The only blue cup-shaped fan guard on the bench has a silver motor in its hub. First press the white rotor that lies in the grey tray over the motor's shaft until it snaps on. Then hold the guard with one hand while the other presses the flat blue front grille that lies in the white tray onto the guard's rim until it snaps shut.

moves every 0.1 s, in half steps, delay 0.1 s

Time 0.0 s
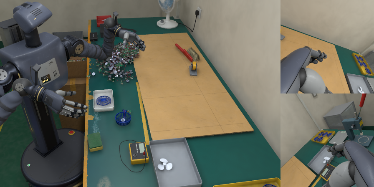C538 R437671455576543548553500415096t515488623i521606624m504606625r487607622l472604602e332698418 L494670573519539410403492476096t515512623i521394624m504394625r487393622l472396602e444721644

hold
Lm500502500
Li498500500m500519499r500511501l500502501
Li496500500m500544485r500542494l502524507
Li495500500m502556462r502564467l506554496
Li496500500m502543456r503553448l507562468
Lm502520467r502525452l504540454
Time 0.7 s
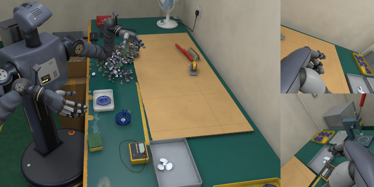C538 R437671455576543548553500415096t515488623i521606624m504606625r487607622l472604602e332698418 L494670573519539410403492476077t515512623i517395624m505446601r488448605l475435606e444721644

Ll502514464
Lm500501493
R500500500 Lm500500495r500500498l501500497
Lr500500499l501500498e506506492
Ll501500498e517514477
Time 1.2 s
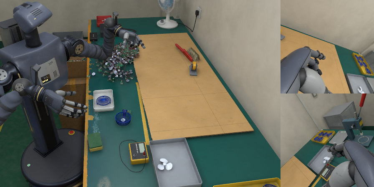C538 R437671455576543548553500415096t515488623i521606624m504606625r487607622l472604602e332698418 L494670573519540410403492476072t515512623i515395624m506457575r490460567l479462563e444721644

Le524518467
Ll500500498e525518462
Le525518462
L501500496t500495501i500510501l500499498e524512465
L505502482505504496500t500488501i500517501e518502481
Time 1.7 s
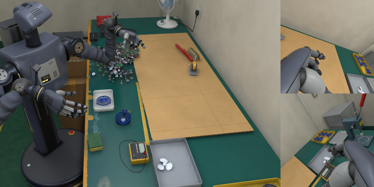C538 R437671455576543548553500415096t515488623i521606624m504606625r487607622l472604602e332698418 L494670573519539410403492476071t515512623i515395624m506457574r490460566l479462561e450726636

L513504465510508491500i500516501
L522506444517514487500t500487500i500513500
L528506428521518484500t500487500i500512500
L532508419522520482500t500486500i500506500
L533508414523520479500t500489500i500505500
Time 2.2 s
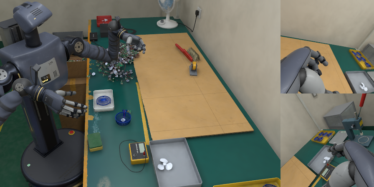C538 R437671455576543548553500415096t515488623i521606624m504606625r487607622l472604602e332698418 L499672559513550414401505487041t515493624i515419625m506457574r490460566l479461560e455721635

L533508414525520479500t500497500i500504500r500500499
L531508415523520479500t500495500i500510500m500500497r500500497l500500497
L531508417523520479500t500501500i500501500m500500501r501500500l501500500e546438485
L531508417523520479500t500495500i500504500m500500499r500500499l500500499e552464455
L533508414521520480500t500499500i500496500m500500502r500500502l500500502e555488427
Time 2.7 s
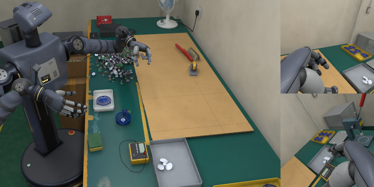C538 R437671455576543548553500415096t515488623i521606624m504606625r487607622l472604602e332698418 L507675536509567426404524510029t515485624i515425625m506457573r490460565l479461558e465703636

L532508412521520480500t500499500l500500501
L532508411523520479500r500500501
L532508411525520479500
L530510411525522479500
L530512411523522479500
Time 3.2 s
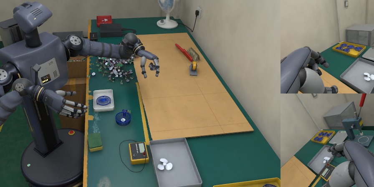C538 R437671455576543548553500415096t515488623i521606624m504606625r487607622l472604602e332698418 L516679513510581442414536535029t515484624i515423625m506457574r490460566l479461560e479701614

L528516412523520479500
L524522413523520479500
L520530414523520479500
L519536416523520479500
L515544417523522479500
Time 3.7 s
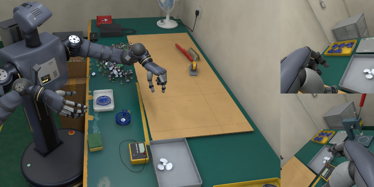C538 R437671455576543548553500415096t515488623i521606624m504606625r487607622l472604602e332698418 L523686490517590459431540560030t515484624i515422625m506457574r490460566l479461560e484699591

L511550418523522479500
L507558419523520479500
L505564420525520479500
L503570420525520479500
L502574423523520479500
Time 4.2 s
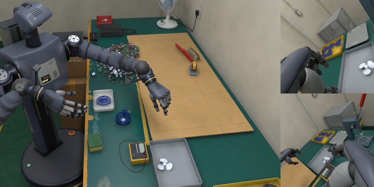C538 R437671455576543548553500415096t515488623i521606624m504606625r487607622l472604602e332698418 L526701469528593477452534581030t515484624i515422625m506457574r490460566l479461560e483697573

L500578423524522481500
L498580424524522481500
L498584426521520480500e472494429
L503588433520518482500e468492430
L506590447517514485500e463500433
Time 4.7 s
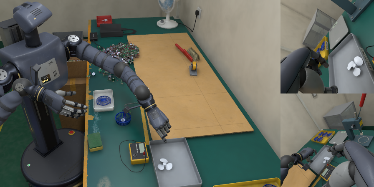C538 R437671455576543548553500415096t515488623i521606624m504606625r487607622l472604602e332698418 L527723449542590491474521594030t515484624i515422625m506457574r490460566l479461560e477696553

L505588459511512489500
L505568472508508492500
L503546481505504495500
L501524489501502498500
hold
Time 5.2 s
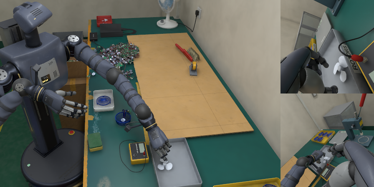C538 R437671455576543548553500415096t515488623i521606624m504606625r487607622l472604602e332698418 L529741441548587496483514598030t515484624i515422625m506457574r490460566l479461560e468697538

hold
hold
L498508499
L495516497502500499500
L496520499503500497500
L498520501503500497500
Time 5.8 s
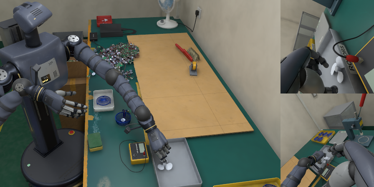C538 R437671455576543548553500415096t515488623i521606624m504606625r487607622l472604602e332698418 L529743441549587497483513598030t515484624i515422625m506457574r490460566l479461560e466697536

L500518500503500497500
L500516500503500497500
L499512498
L500510500502500499500
L499504504
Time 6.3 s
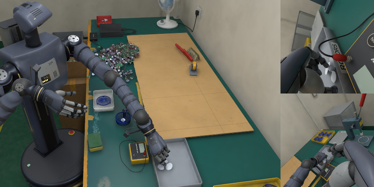C538 R437671455576543548553500415096t515488623i521606624m504606625r487607622l472604602e332698418 L529748441551586499484511598030t515484624i515422625m506457574r490460566l479461560e464698534

L498502509502500501500
L498502517503500503500
L496500524505500505500i500501500
L495500528506500507500
L496500530506500507500i500502500
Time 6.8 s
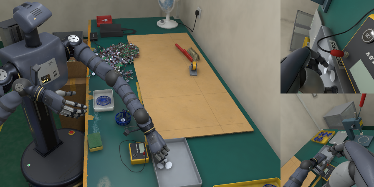C538 R437671455576543548553500415096t515488623i521606624m504606625r487607622l472604602e332698418 L528748444549587501484508598030t515484624i515421625m506457574r490460566l479461560e467700538

L496500530506500507500i500503500
L495500528508500506500
L495500526505500505500
L496500522505500505500i501503500
L498500517
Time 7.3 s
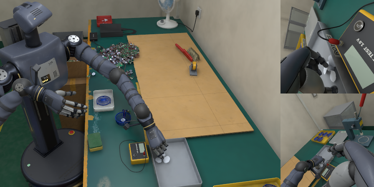C538 R437671455576543548553500415096t515488623i521606624m504606625r487607622l472604602e332698418 L526748451545589505483502599030t515484624i514421625m506457574r490460566l479461560e472702546

L498500509503500503500
L501496502505500503500i501503500
L501488498507500504500
L503488489507502504500
L502488483505502503500i500499500
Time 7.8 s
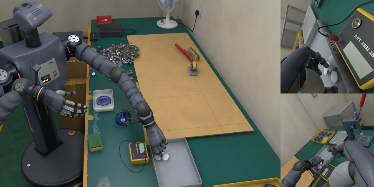C538 R437671455576543548553500415096t515488623i521606624m504606625r487607622l472604602e332698418 L526747454542590510483497599029t515484624i515424625m506457574r490460566l479461560e472700546

L501492489
Li499498500
hold
hold
L500508500
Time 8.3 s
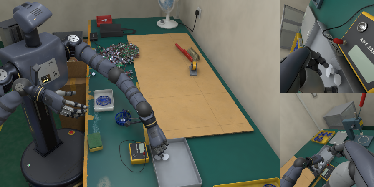C538 R437671455576543548553500415096t515488623i521606624m504606625r487607622l472604602e332698418 L526745452541591511484495599029t515484624i515423625m506457574r490460566l479461560e470697542

L500514500500502500500
L500518500
L500516500
L500510500
hold
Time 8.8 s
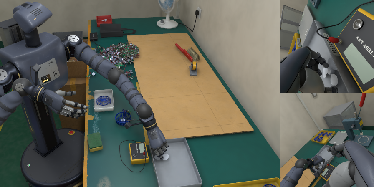C538 R437671455576543548553500415096t515488623i521606624m504606625r487607622l472604602e332698418 L526749452541591511485495599030t515484624i515423625m506457574r490460566l479461560e469699541

hold
Lt500496500i500504500
Lt500495500i500505500
Lt500495500
Lt500496500i500505500
Lt500496500i500505500
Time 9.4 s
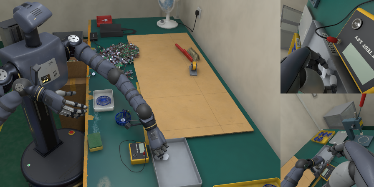C538 R437671455576543548553500415096t515488623i521606624m504606625r487607622l472604602e332698418 L527749452541591511485495599024t515480624i515426625m506457574r490460566l479461560e469699541

Lt500496500i500505500
Lt500496500i500505500
Lt500496500i500505500
Lt500501500i500503500
Lt500496499i500505499m500500499r500500499l500500499
Lt500491498i501509498m500500497r500500497l500500497
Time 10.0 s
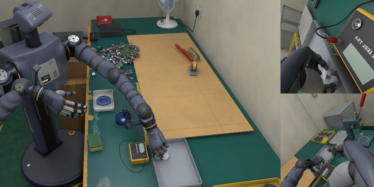C538 R437671455576543548553500415096t515488623i521606624m504606625r487607622l472604602e332698418 L526749452541591511485495599018t515477625i515431626m506457574r490460566l479461560e469699541

Lt501490498l501500497
Lt501491498m500500497r500500497
Lm500500497r500500497l501499497
Lt501494499i501505499m500500497
Lm500500497r500500497
Lm500499498r500499498l500499499
Lt500494499r500499499
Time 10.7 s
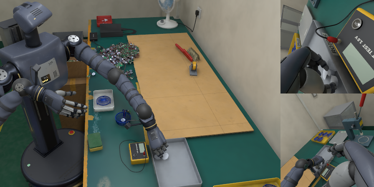C538 R437671455576543548553500415096t515488623i521606624m504606625r487607622l472604602e332698418 L527749452541591511485495599018t515477624i515432626m506457568r490460560l479460554e469699541

R500492500e500492500 L500494500e502488499
R500480500e500480500 L500480500e502474499
R500466500e500466500 L500464500e500464500
R499454502e502456499 L498452501e500458500
R499444502e506450498 L498444501e502452499
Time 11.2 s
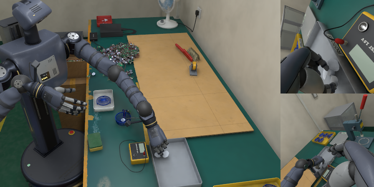C538 R437665455576543548553500415096t515488623i521606624m504606625r487607622l472604602e332694418 L527743452541591511485495599018t515477624i515432626m506456567r490459560l479459554e470694541

R500448500e504452499 L501448502e502452499
R500454500e502454499 L502454499e500454500
R500458500e500458500 L500458500e499458498
R500458500e500458500 L500456500e500456500
R500456500e500456500 L500456500e500456500
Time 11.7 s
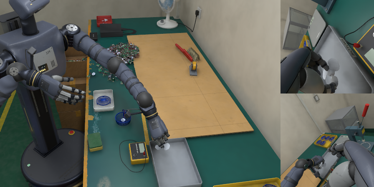C538 R437652455576543548553500415096t515488623i521606624m504606625r487607622l472604602e333681418 L527730452541591511485495599018t515477624i515432626m506456567r490459560l479459554e470682541

R501458502e500458500 L500458500e500458500
R500460500e500460500 L498460501e500458500
R500460500e498458501 L500460500e500458500
R498464501e496460501 L500464500e498460499
R498476501e492470502 L500476500e497468497
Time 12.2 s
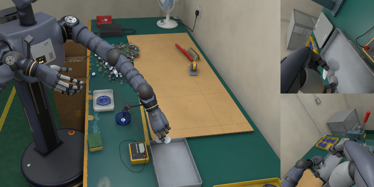C538 R437640455576543548553500415096t515488623i521606624m504606625r487607622l472604602e333670418 L527718452541591511485495599018t515477624i515432626m506456567r490459560l479459554e470670541

hold
hold
R502500499 L500500500
hold
hold
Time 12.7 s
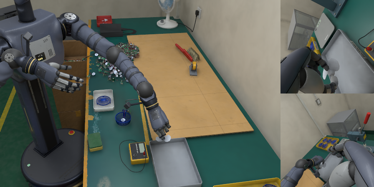C538 R437639455576543548553500415096t515488623i521606624m504606625r487607622l472604602e332666418 L527717452541591511485495599018t515477624i515432626m506456567r490459560l479459554e470666541

L489500513500498500500
L477506529500496500500
L463514547500494500500
L452516561500490500500
L442516570501488502500t501493499i500506499
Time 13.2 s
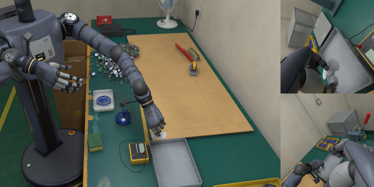C538 R437638455576543548553500415096t515488623i521606624m504606625r487607622l472604602e332666418 L520718459541590512481495598018t515477624i515432626m506456567r490459560l479459554e474670551

L437518575501488502500t502492499i501507499
L437520575501490502500t502491498i501508498m500500499r500499499l500500499
L437520575501490502500t501490498i501509498m500500498r500499498
L437518575501488502500m500500497l500499498
L438520577502488501500r499499498e499518565
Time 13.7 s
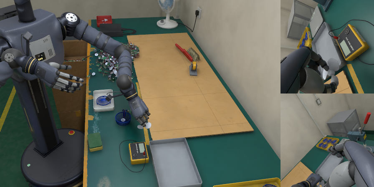C538 R437638455576543548553500415096t515488623i521606624m504606625r487607622l472604602e332666418 L504723479539591516471496596018t516477625i515432625m506456566r490458559l479459553e478680573

L437520575502488501500m500499498r499499498l500499498e497514559
L437520575501488502500
L437524575501488502500
L441530572502490499500
L447538564502492499500
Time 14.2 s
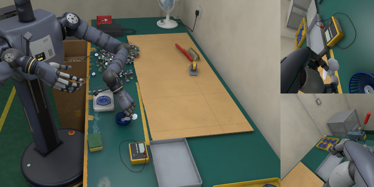C538 R437638455576543548553500415096t515488623i521606624m504606625r487607622l472604602e332666418 L486729500537591519461496592018t516477625i515432625m506455563r490457557l478458551e476685591

L455542554501492502500
L467536540t499491498i501508498
L480524526502498499500t499494499i501505499m500501501l501501501
L491512511m500501502r500501502l501501502
Lm500501503r500501503l501501503
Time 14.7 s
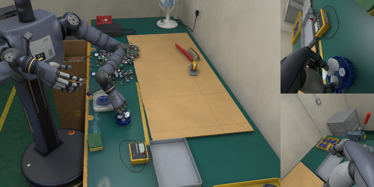C538 R437638455576543548553500415096t515488623i521606624m504606625r487607622l472604602e332666418 L477738512536591521457496590018t515477625i515432625m506455564r490457557l478459551e472690601

L500502500m500500503
hold
L500502500
L502512499499500502500
L504522499497500505500e499498504
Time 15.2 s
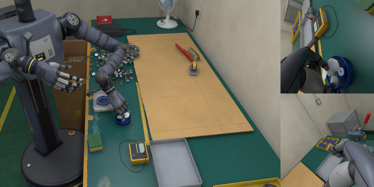C538 R437638455576543548553500415096t515488623i521606624m504606625r487607622l472604602e332666418 L477738512536591521457495590018t515477625i515432625m506456567r490458560l479459554e471690601

L502526501
L501524502
L500516500
hold
hold
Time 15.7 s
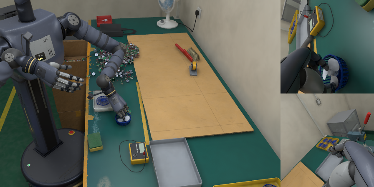C538 R437638455576543548553500415096t515488623i521606624m504606625r487607622l472604602e332666418 L478744512534592521457495590018t515477625i515432625m506456567r490458560l479459554e470691602

hold
L500500500
L499502498
L499504498
L500504500
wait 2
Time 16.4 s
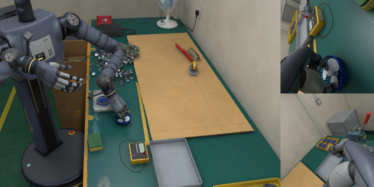C538 R437638455576543548553500415096t515488623i521606624m504606625r487607622l472604602e332666418 L478745511534592520457496590018t515477625i515432625m506456567r490458560l479459554e470691602

hold
L501502502
hold
hold
L501502502t501493499i501506499
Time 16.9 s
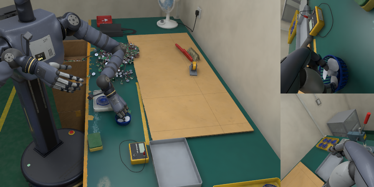C538 R437638455576543548553500415096t515488623i521606624m504606625r487607622l472604602e332666418 L478745511534592520457496590018t515477625i515432625m506456567r490458560l479459554e470691602

L501502504t501492498i501507498
L501502502t501491498i501508498m500500499r500500499l500500499
Lt501490498i501509498m500500498r500499498
Lt501493499i501506499
Lt500494499i500504499m500501500r500500499
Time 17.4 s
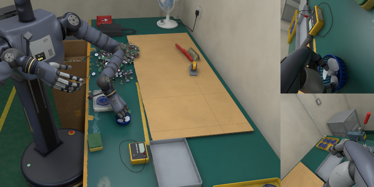C538 R437638455576543548553500415096t515488623i521606624m504606625r487607622l472604602e332666418 L478745512534592521457496590018t515477624i515432625m506456566r490458559l478459553e470691602

Lm500500502r500501501l501500501
Lr500501502
L500500500i501505499
L500504500
L500508500
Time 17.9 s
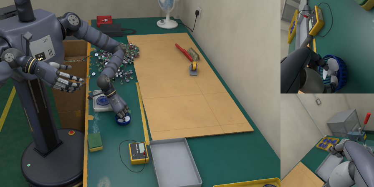C538 R437638455576543548553500415096t515488623i521606624m504606625r487607622l472604602e332666418 L478745512534592521457496590018t515476624i515432625m506456567r490458560l479459554e470691602

L500512500
L500516500
L501522502t502493499i501506499
L499526502t502492498
L499528504t503490498i501506499m500500499r500500499
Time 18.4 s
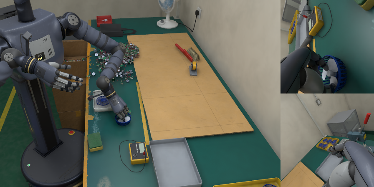C538 R436638455577543548553500415096t515488623i521606624m504606625r487607622l472604602e332666418 L478746511535592520457497590019t513478625i515433625m506456567r490458560l479459554e470692602

L500530506t503489498i501507499m500500498r500499498l500500499
Lt504487498i501507499m500500497l500499498
L500528506503500503500r500499498
L500518506m500499498r500499498l500499498
L500508508
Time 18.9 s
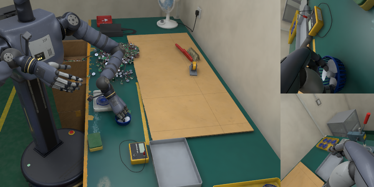C538 R436638455577543548553500415096t515488623i521606624m504606625r487607622l472604602e332666418 L478747511535592520457497590019t511479624i515434624m507456564r490458558l478459552e469693602

L502502506
L501496504
hold
Lm500500499r500500499
hold
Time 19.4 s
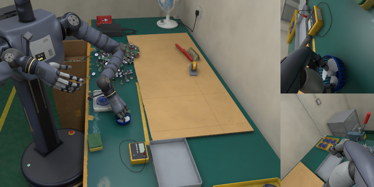C538 R437638455576543548553500415096t515488623i521606624m504606625r487607622l472604602e332666418 L478746512534592521457495590018t514477625i515433625m507455563r490457557l478458551e470692602

hold
L501502498502500501500t501490498m500500501r500500501
L503506495505500503500t501494499i501503500m500501505r500502503l500500502
L502504493512500505500t501498499i500499500m500502510r500501505l501502504
L503502495521500509500t501498500i500497501r500502505l501503507
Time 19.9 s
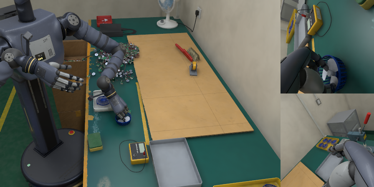C538 R437638455576543548553500415096t515488623i521606624m504606625r487607622l472604602e332666418 L478746511533592522457493590019t514478625i515433625m507455564r490458557l478458551e470692601

L505502495526500512500r500501504
L503500495526500514500i500496500r500500502
L501500498522500513500i500495501m500500502r500500502l500500502
L501498498517500510500i500494501r500500502e510490468
L499490498512500505500r500501503
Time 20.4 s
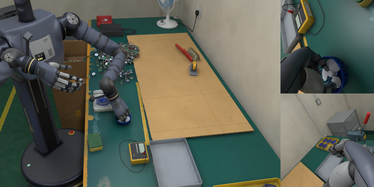C538 R437638455576543548553500415096t515488623i521606624m504606625r487607622l472604602e332666418 L478745510524588541459471587016t515476625i515433625m507457573r490459563l479461558e472691591

L500482500504500501500i500495501r500500502
L500470500498500499500i500498500
L501462502493500496500i500502500r500500501
L499460502490500494500
L499464504488500495500
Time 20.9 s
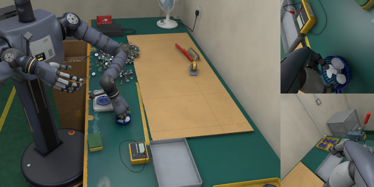C538 R437638455576543548553500415096t515488623i521606624m504606625r487607622l472604602e332666418 L478739510524587543459469586019t515476625i515428626m507457574r490460566l479461559e474688589

L499472502489500497500
L499484502493500496500
hold
L500498500
L500500500
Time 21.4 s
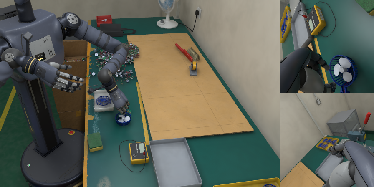C538 R437638455576543548553500415096t515488623i521606624m504606625r487607622l472604602e332666418 L478733511527589536458478588018t515476625i515429626m507457574r490460566l479461559e475687593

L500500500498500501500
hold
hold
hold
Rr500499500
Ri501500500m501500500r500480501l501492504
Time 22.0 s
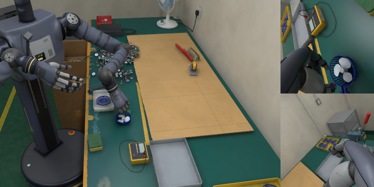C538 R437638455576543548553500415096t515488623i521606624m504606625r487607622l472604602e332666418 L478733511527590535458478588018t515476625i515430626m507457574r490460566l479461559e475687593

Ri502500500m502500500r501448487l503463506
Rr502436457l507439486
Ri502500500r502456447l507444457
Rr502484459l505472452
Rr501498485l501496470
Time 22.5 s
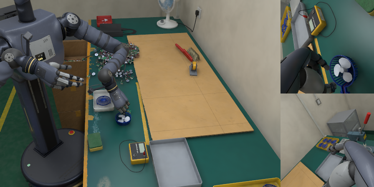C538 R437638455576543548553500415096t515488623i523605624m506606625r489540577l480539579e332666418 L478733511527590535458478588018t515476625i515430626m507457574r490460566l479461559e475687593

Rr500500498l500501493
R501502502r500500498l500500498 L499500502t500503500i500498500
R506516507498496501500r500501497l500500498 L496500507499498502500t500511500i500490500
R511534511497494503500l500500498 L490500515493496506500t500519500i500481500
R519556518495490504500r500500498 L484500525490494509500t500525499i500475499
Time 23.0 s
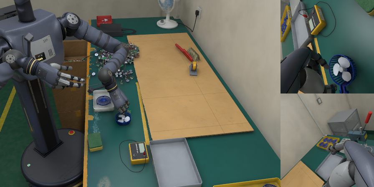C538 R438641456575544549554500416096t515488623i524605624m506606625r490540567l479539560e332667419 L477733512526590534458479588026t515482625i515424626m507457574r490460566l479461559e475687594

R528572526495486504500 L478500535487494512500t500524499i500478499
R531584529493484506500 L474502542484492517500
R531590531493484506500 L471502547482492519500i500494499
R533592530493484506500 L470502550480492518500e484478579
R533592530491484506500 L468500550480490518500e483472581
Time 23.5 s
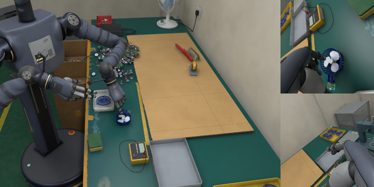C538 R445663463566551556565498424096t515488623i524605624m506606625r490540566l479539560e333676422 L470733522511597522454485588066t515509624i515398625m507457574r490460566l479461559e472686610

R533592530491482506500 L468502550481490520500e478468580
R533592530493482506500 L469502548481490520500e476462579
R533590530493484506500 L469502548481490520500
R531590531491484506500 L468502550481490520500
R531592531491484506500 L468504550482492517500
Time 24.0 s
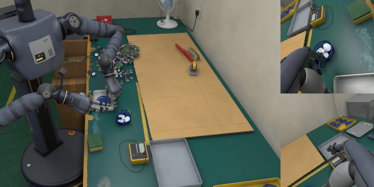C538 R454688472553558562577497437096t515488623i524605624m506606625r490540566l479539560e338686427 L461734535492600503448493585066t515509624i515399625m507457574r490460566l479461559e466676632

R533592530493484506500 L470504550482492517500
R533592530493482506500 L470506550481490520500
R533590530493482506500 L469508548480490518500
R533590530491484506500 L471516545483492515500
R533590528491486506500 L473524538487494514500
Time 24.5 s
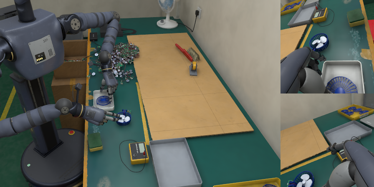C538 R463714481538565565587498451096t515488623i524605624m506606625r490540566l479539560e347692432 L452735547476596484441499581066t515509624i515399625m507457574r490460566l479461559e459658647

R530586527493486506500 L481524528491496511500
R525576524495488505500 L487518520494498508500
R519558518495490504500 L492508510
R513538511496494501500
R505518505498498501500 L500500500
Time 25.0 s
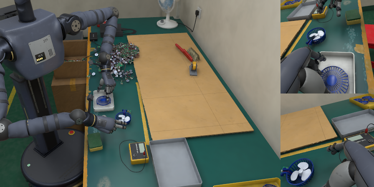C538 R469734487527571565592500461096t515488623i524605624m506606625r490540566l479539560e357695437 L448740553470593478440500580066t515509624i515399625m507457574r490460566l479461559e457652650

R501504502
hold
hold
hold
R500500500 L500512500t500501500i500497499
L500524500
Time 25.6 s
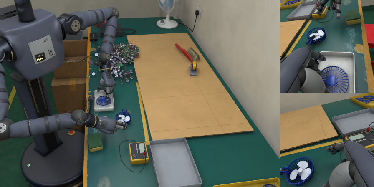C538 R470735488527571565592500462096t515488623i524605624m506606625r490540566l479539560e358696438 L448740553470593478439500580066t515509624i515399625m507457574r490460566l479461559e457652650

L500532500
L502534499
L499530498
L500522500
L500512500
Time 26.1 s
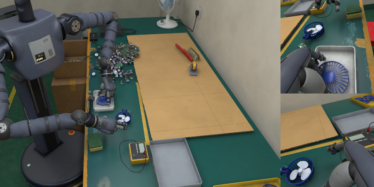C538 R470735488527571565592500462096t515488623i524605624m506606625r490540566l479539560e358696438 L448748553470593478440500580067t515510624i515398625m507457574r490460566l479461559e457659649

hold
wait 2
Lt500494501i500504501
hold
Li500503500
Lt500498501i500499500
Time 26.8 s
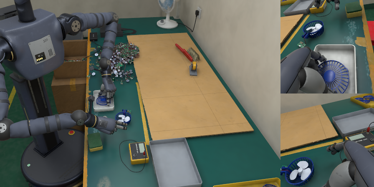C538 R470735488527571565592500462096t515488623i524605624m506606625r490540566l479539560e358696438 L448749553470593478439500580063t515507624i515402626m507457574r490460566l479461559e457660649

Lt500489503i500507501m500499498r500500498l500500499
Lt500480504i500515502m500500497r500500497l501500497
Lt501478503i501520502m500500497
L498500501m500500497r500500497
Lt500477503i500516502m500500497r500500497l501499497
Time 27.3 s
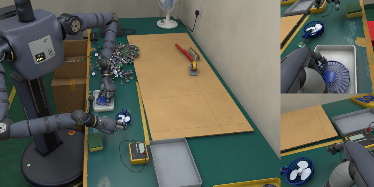C538 R470735488527571565592500462096t515488623i524605624m506606625r490540566l479539560e358696438 L448749553470593478439500580060t515506625i515406627m507457571r490460564l479461557e457660649

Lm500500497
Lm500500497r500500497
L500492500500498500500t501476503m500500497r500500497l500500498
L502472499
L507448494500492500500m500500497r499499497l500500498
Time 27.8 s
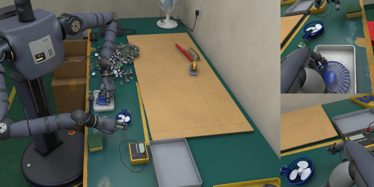C538 R470735488527571565592500462096t515488623i524605624m506606625r490540566l479539560e358696438 L448748553470593477439500579060t514507625i515407627m507456567r491460560l479460554e457660649

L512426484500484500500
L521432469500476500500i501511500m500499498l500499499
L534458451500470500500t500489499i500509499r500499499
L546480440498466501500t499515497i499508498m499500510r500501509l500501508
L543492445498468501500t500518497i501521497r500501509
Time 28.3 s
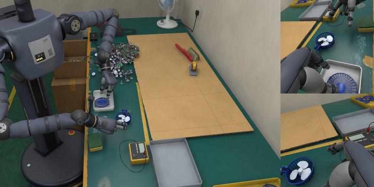C538 R470735488527571565592500462096t515488623i524605624m506606625r490540566l479539560e358696438 L453733546475593473426500567026t516483627i516428629m507456563r490459557l479459552e458656649

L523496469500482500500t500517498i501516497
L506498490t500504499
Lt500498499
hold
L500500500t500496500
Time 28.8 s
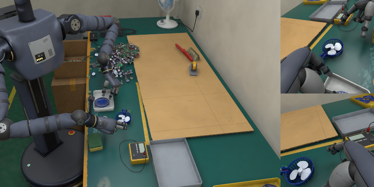C538 R470735488527571565592500462096t515488623i524605624m506606625r490540566l479539560e358696438 L459732538479593469417500556029t515497625i517449625m506456574r490460566l479461560e459667645

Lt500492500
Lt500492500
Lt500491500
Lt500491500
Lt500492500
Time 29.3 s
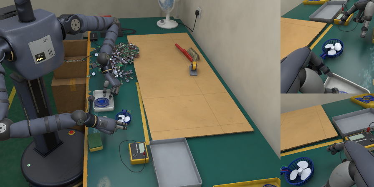C538 R470735488527571565592500462096t515488623i524605624m506606625r490540566l479539560e358696438 L459732538479593469417500556020t515488624i517449625m506456574r490460566l479461560e459667645

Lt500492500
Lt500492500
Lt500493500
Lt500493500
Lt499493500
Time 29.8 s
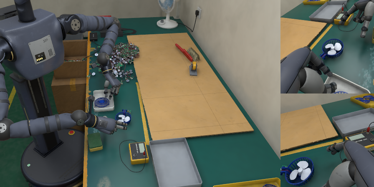C538 R470735488527571565592500462096t515488623i524605624m506606625r490540566l479539560e358696438 L459732538479593469417500556008t515476625i517449625m506456574r490460566l479461560e459667645

Lt499493500
Lt500494500
L498500501t500501500i498489500
L497502503500502500500t500511500i498479500
L493506506500504500500t500520500i498471500
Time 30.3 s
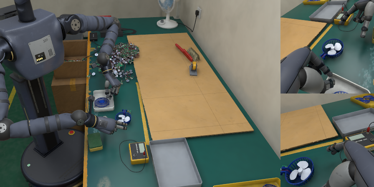C538 R470735488527571565592500462096t515488623i524605624m506606625r490540566l479539560e358696438 L459732538479593469417500556000t515467625i517448626m506456574r490460566l479461560e459667645

L490508509500508500500t500525500i499470500
L486510510501510498500t500527500i500471500
L483510513501510498500t500524499i500476499
L481512513499512498500
L479516516499514498500
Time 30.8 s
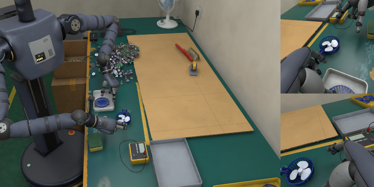C538 R470735488527571565592500462096t515488623i524605624m506606625r490540566l479539560e358696438 L456735541477593471421500562056t515501625i515404626m506456574r490460566l479461560e458665646

L478518516501516498500
L476516517501516498500
L478514516501514498500
L481514515500514500500
L485512512500512500500
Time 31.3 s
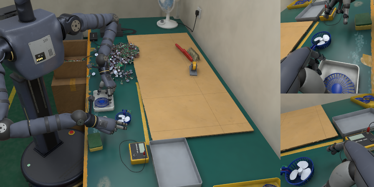C538 R470735488527571565592500462096t515488623i524605624m506606625r490540566l479539560e358696438 L450739545476594475431502572067t515509624i515398625m506456574r490460566l479461560e457662648

L487510512499510498500
L488508508499508498500
L491506506
L495504504500502500500
hold
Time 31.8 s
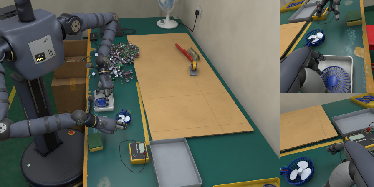C538 R470735488527571565592500462096t515488623i524605624m506606625r490540566l479539560e358696438 L446742548475594477437503578067t515509624i515398625m506456574r490460566l479461560e457660649

hold
L499516498
L499532498
L500534500
L500528500
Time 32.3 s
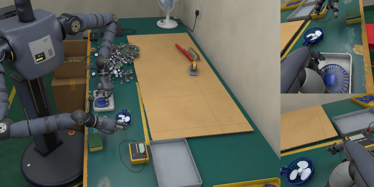C538 R470735488527571565592500462096t515488623i524605624m506606625r490540566l479539560e358696438 L446745548475594477438502578067t515509624i515398625m506456574r490460566l479461560e456663649

L500516500
hold
hold
Lt500494501i500504501
Lt500493501i500505501
hold
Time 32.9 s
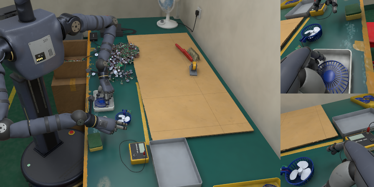C538 R470735488527571565592500462096t515488623i524605624m506606625r490540566l479539560e358696438 L446749548475594477437502578065t515508624i515398625m506456574r490460566l479461560e455666648

Lt500501500i500503500
Lt500493501i500508502r500500499l500500499
Lt501484502i501516503m501500497r500500497l500500497
Lt501475502i501521503l501500497
Li501521502m500500497r500500497
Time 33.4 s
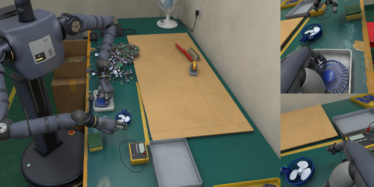C538 R470735488527571565592500462096t515488623i524605624m506606625r490540566l479539560e358696438 L446749548475594477437502578059t515503625i515403626m506456573r490460565l478461559e455666648

Lm500500497r500500497l501499498
L500502500t500479501i501522502m500500497l501499498
Lm500500497r500500497l500500498
Lm500500497r500500497l500500498
hold
L500492500m500500497r500499497l500499498
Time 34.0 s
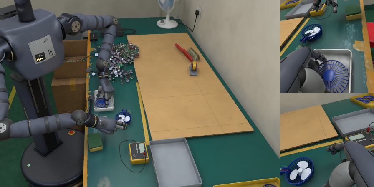C538 R470735488527571565592500462096t515488623i524605624m506606625r490540566l479539560e358696438 L446749548475594477437503578057t515502625i516403626m506456567r490460560l479460554e455666648

L500476500
L503456495500498500500i500521502m500500497l500499498
L508436490500492500500
L518440476500482500500m500499498r500499499l500499499
L535462460500472500500
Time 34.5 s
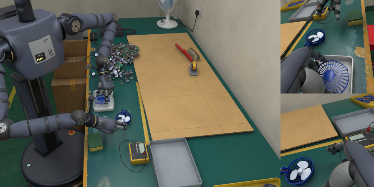C538 R470735488527571565592500462096t515488623i524605624m506606625r490540566l479539560e358696438 L447740547475594476435503576057t515502625i515403626m506456563r490459557l478459552e457661649

L545480446500466500500
L551488443500462500500r499498499
L550492441500462500500e509584448
L550492441499462498500e510582437
L550492441501462498500
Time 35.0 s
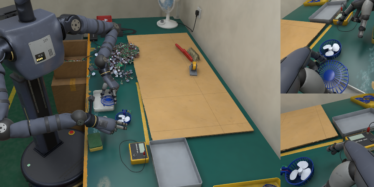C538 R470735488527571565592500462096t515488623i524605624m506606625r490540566l479539560e358696438 L459734533484594469415502552058t515502625i515403626m506455562r490457556l478458551e458677640

L550492441501462498500
L552502438499466498500
L555520435499472498500
L549528443500480500500
L535524460500488500500
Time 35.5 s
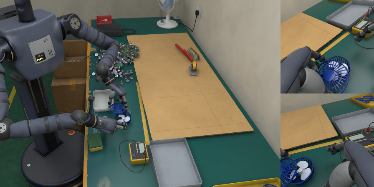C538 R470735488527571565592500462096t515488623i524605624m506606625r490540566l479539560e358696438 L474735516495594466403503522058t515502625i515403626m506455562r490457556l478458551e459697619

L521516478499494498500e503510472
L508506492
hold
L498500501
hold
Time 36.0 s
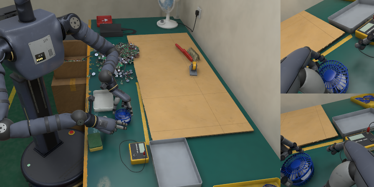C538 R470735488527571565592500462096t515488623i524605624m506606625r490540566l479539560e358696438 L479738510497594466401503516058t515502625i515403626m506455562r490457556l478458551e459700612

L500506500
L501514502
L499518502
L501514502
L500510500
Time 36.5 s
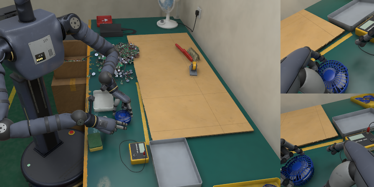C538 R470735488527571565592500462096t515488623i524605624m506606625r490540566l479539560e358696438 L479741511497594466401503516058t515502625i515403626m506455562r490457556l478458551e459701612

L500510500
hold
L500502500
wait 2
Rt500503501i500497501m500499500 Lt500489501i500511502
Rt500508503i500495502m500496501r500500498l500500498 Lt500501500i500501500
Rt500501500i500499500m500498500r500501500l500500499 Lt500502500i500499500
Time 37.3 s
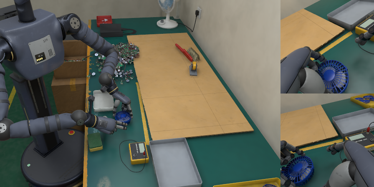C538 R470735488527571565592500462096t515488623i524605624m506606625r490540566l479539560e358696438 L479743510497594466401503516058t515502625i515403626m506455562r490457556l478458551e458701612

Rt500499500r500500501l500500501 Lt500503500i500498499
Rr500500501l500500501 Lt500503500i500497499
Li500498499
Li500496499
Li500495499
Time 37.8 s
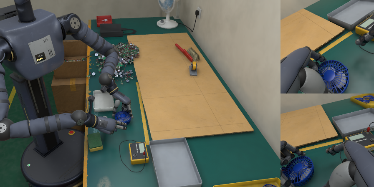C538 R470735488527571565592500462096t515489623i524600626m506604625r490540566l479539560e358696438 L479743510497594466401503516063t515507625i515402626m506455562r490457556l478458551e458702612

hold
Lt500502499m500501504r500501502l500501501
Lt500503499m500502507r500502506l500500503
Lt500503499i500497499m500502508r500501505l500501504
Lm500500506r500501503l501503504
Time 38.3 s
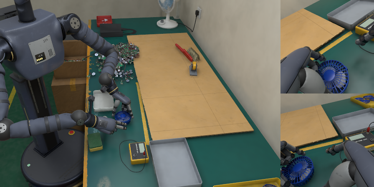C538 R470735488527571565592500462096t515489623i524600626m506604625r490540566l478539560e358696438 L479743510497594466401503516066t515508624i515399625m506456566r490458558l478459552e458702612

Lm500499505r501502504l501502505
Lt500501500
hold
Lm500500501r500500502l500500502
hold
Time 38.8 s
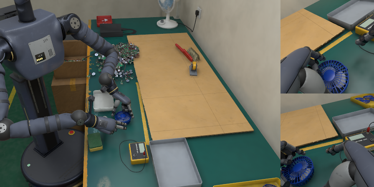C538 R470735488527571565592500462096t515489623i524600626m506604625r490540566l478539560e358696438 L479743510497594466401503516069t515511623i515397625m506456573r491461564l479461559e458702612

hold
Lr500499501
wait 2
R502504508
R508514523
R517526541 L500492500
R524536558 L500478500500498500500
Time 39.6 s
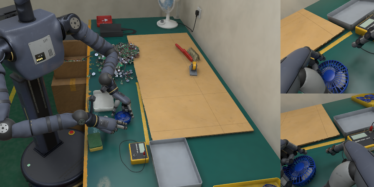C538 R471737491527571565592500462096t515489623i524600626m506604625r490540566l478539560e359697439 L479743510497594466401503516069t515511623i515397625m506456574r491460566l478461560e458702612

R525540560 L501472502501496502500
R520536551 L500478500500494506500
R514530538 L500486500502496506500
R512522530
R508512521
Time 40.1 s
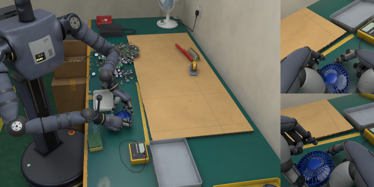C538 R477747504527571565592500462096t515489623i524600626m506604625r490540566l478539560e366705451 L479737511496594466401500513069t515511623i515397625m506456574r491460566l478461560e459701611

hold
Ri500505498
Ri500506498 L499500498
R500500500
Rt500508501i500499499m500495500 Lt500493501i500508501
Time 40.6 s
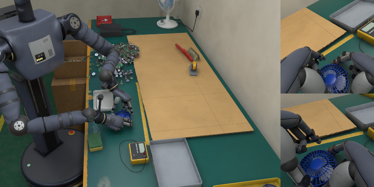C538 R477748506527571565592500462096t515489623i523602626m506604625r490540566l478539560e367706453 L479737510496594466401500513069t515511623i515397625m506456574r491460566l478461560e459701611

Ri500497500 Lt500489501i500512501
Ri500497500m500495500 Lt500486500
Rt500505500i501506498m500495500 Lt500489500
Rt500499500m500495500 Lt500496500i500504499
Rm500495500 Lt500496500i500502499
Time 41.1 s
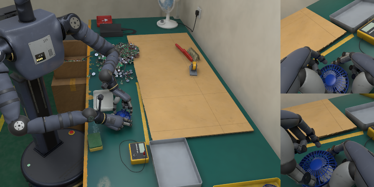C538 R477748506527571565592500462086t515497624i523598627m506597625r490540566l478539560e367706453 L479737510496594466401500513048t515496624i515410626m506456574r491460566l478461560e459701611

Rm501495500 Li500503500
Ri500504499m501495500 Lt500495500
Rm500495500 Lt500489500i500508500m500500498r499500498l501500498
Rm500495500 Lt500497500i500504500m500500501r499500500l501500500
Rm500495500 Lt500502500i500499500m500500501
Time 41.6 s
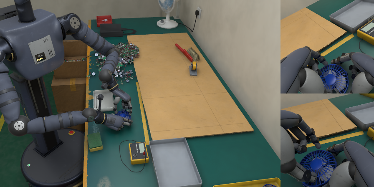C538 R477748506527571565592500462086t515495624i524603625m506590625r490540566l478539560e367706453 L479737510496594466401500513037t515488624i515417626m506456573r490460565l479461559e459701611

Rm500495500 Li500496500r500500501l500500501
Rm500499500
Rt500508501i500497501m500498500r500500499
Rt500515502i500494502m500495499r500500497l501500497
Rt500520502i500491502m500492499
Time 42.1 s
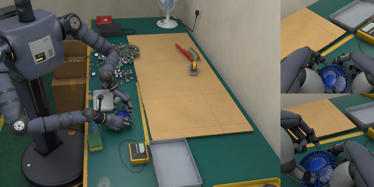C538 R477748506527571565592500462083t515496624i524602625m506587625r490540566l478539560e367706453 L479737510496594466401500513042t515492624i515414626m506456574r490460566l479461560e459701611

Rt500517502m500490499r500500497
Rt500515501i500496501m500488498r500500497l501500497
Rm500487498r500500497
Rr500500497
Rr500500497l500500498
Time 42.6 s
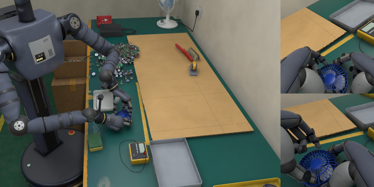C538 R477748506527571565592500462078t516500625i524597627m506588625r490540561l479539555e367706453 L479737510496594466401500513042t515492624i515414626m506456574r490460566l479461560e459701611

L499504502
L500510506
Rr500501498l500501498 L500516506
L501518502
L500518500
Rr499501499l500501499 L499522498
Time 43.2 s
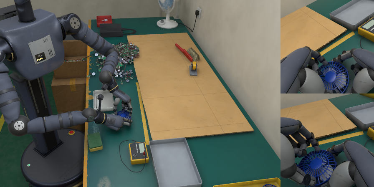C538 R477748506527571565592500462078t515500625i524597627m506588625r491540558l479540552e367706453 L479740511496594466401500513043t515493624i515414625m506456574r490460566l479461560e458701612

L497530497e495504497
L496538495e495506495
Rt500514501r500502499l500501500 L496540495t500498500
L495540497502498501500i500499500
L496534499
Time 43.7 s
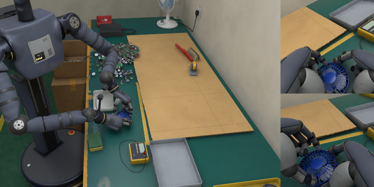C538 R477748506527571565592500461078t515500625i523598627m506589625r490541557l478541551e368705453 L479740511496594465401500513044t515495624i515414625m506456574r490460566l479461560e459701612

L496522501t501496501i500499500
L497510503
L497498503t500496501
L499488502t500497501
L501480502499500498500i499501500
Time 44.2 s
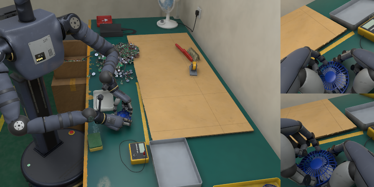C538 R477748506527571565592500462078t515500625i524597627m506588625r490543556l478542551e367706453 L479740511495594466401499513042t515492624i516413625m506456574r490460566l479461560e459701612

L500480500t500501500
L500490500t500502499
hold
hold
Lt500501500
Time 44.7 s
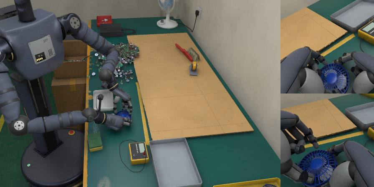C538 R477748506527571565592500462078t515499625i524597627m507588625r490543556l478542551e367706453 L479737511496594466401500513042t515492624i515414625m506456574r490460566l479461560e459700612

Rt500507501i500499501m500494500 L501490504t500508500i500492500
Rt500499500i500499500m500499500 L502474508t500509500
Rt500499500i500501500m500502500 L504454522498500501500t500507500
Rt500498501i500502500m500503500 L505438540494500502500e516460545
R496496495t500498500m500505500 L503434557490500501500e513444569
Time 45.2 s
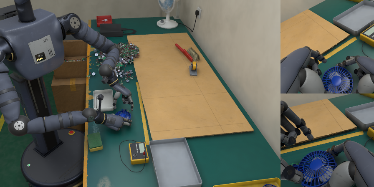C538 R477748506527571565592500462081t515496625i524596627m507588625r490543556l478542551e368706453 L480730515496594465401500513054t515500624i515406625m506456575r490460566l479461560e460698614

R491486484t500496499i500504499m500509500r500499502l500499501 L499438566486500502500
R485476469i500505498m500513500r500497503l500500503 L498452561486500504500
R478466458t500497499i500506498r500498506l500499503 L498466544490500503500
R468456453t500498500i500502500r500499504l501498506 L499480525
R462446450t500498500r500500503 L500494508498500501500
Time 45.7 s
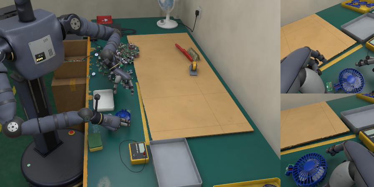C538 R473742499527571565592500461094t515492624i523600626m507603625r490540560l478541554e364703448 L480716529494589455401500512055t515501624i515406625m506456575r490460566l479461560e461682634

R460444451r500500502l500500503
R461448457r500500502l500500502
R468456465i500501500r500500502
R477468477r500500502
R486482487r500500502l501500501
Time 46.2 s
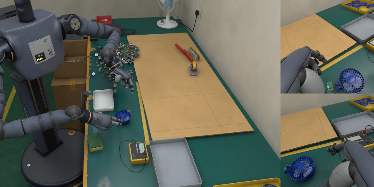C538 R464728487527571565592500461096t515491624i524603625m507603625r490540564l478539559e354695435 L480716530494589455401500512055t515501624i515406625m506456575r490460566l479461560e461680636

Rr500500502 L500500500
R499498498
R500500500
hold
hold
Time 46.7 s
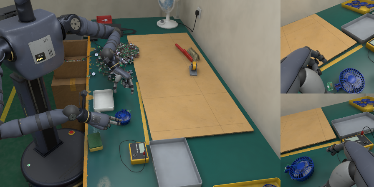C538 R462726486527571565592500462096t515491624i524603625m507603625r490540566l479539560e352693433 L480716530494589455401500512055t515501624i515406625m506456575r490460566l479461560e461680636

hold
hold
hold
hold
hold
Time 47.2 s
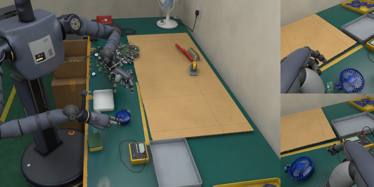C538 R462727486527571565592500462096t515491624i524603625m507603625r490540566l479539560e352693433 L480716530494589455401500512055t515501624i515406625m506456575r490460566l479461560e461680636

done
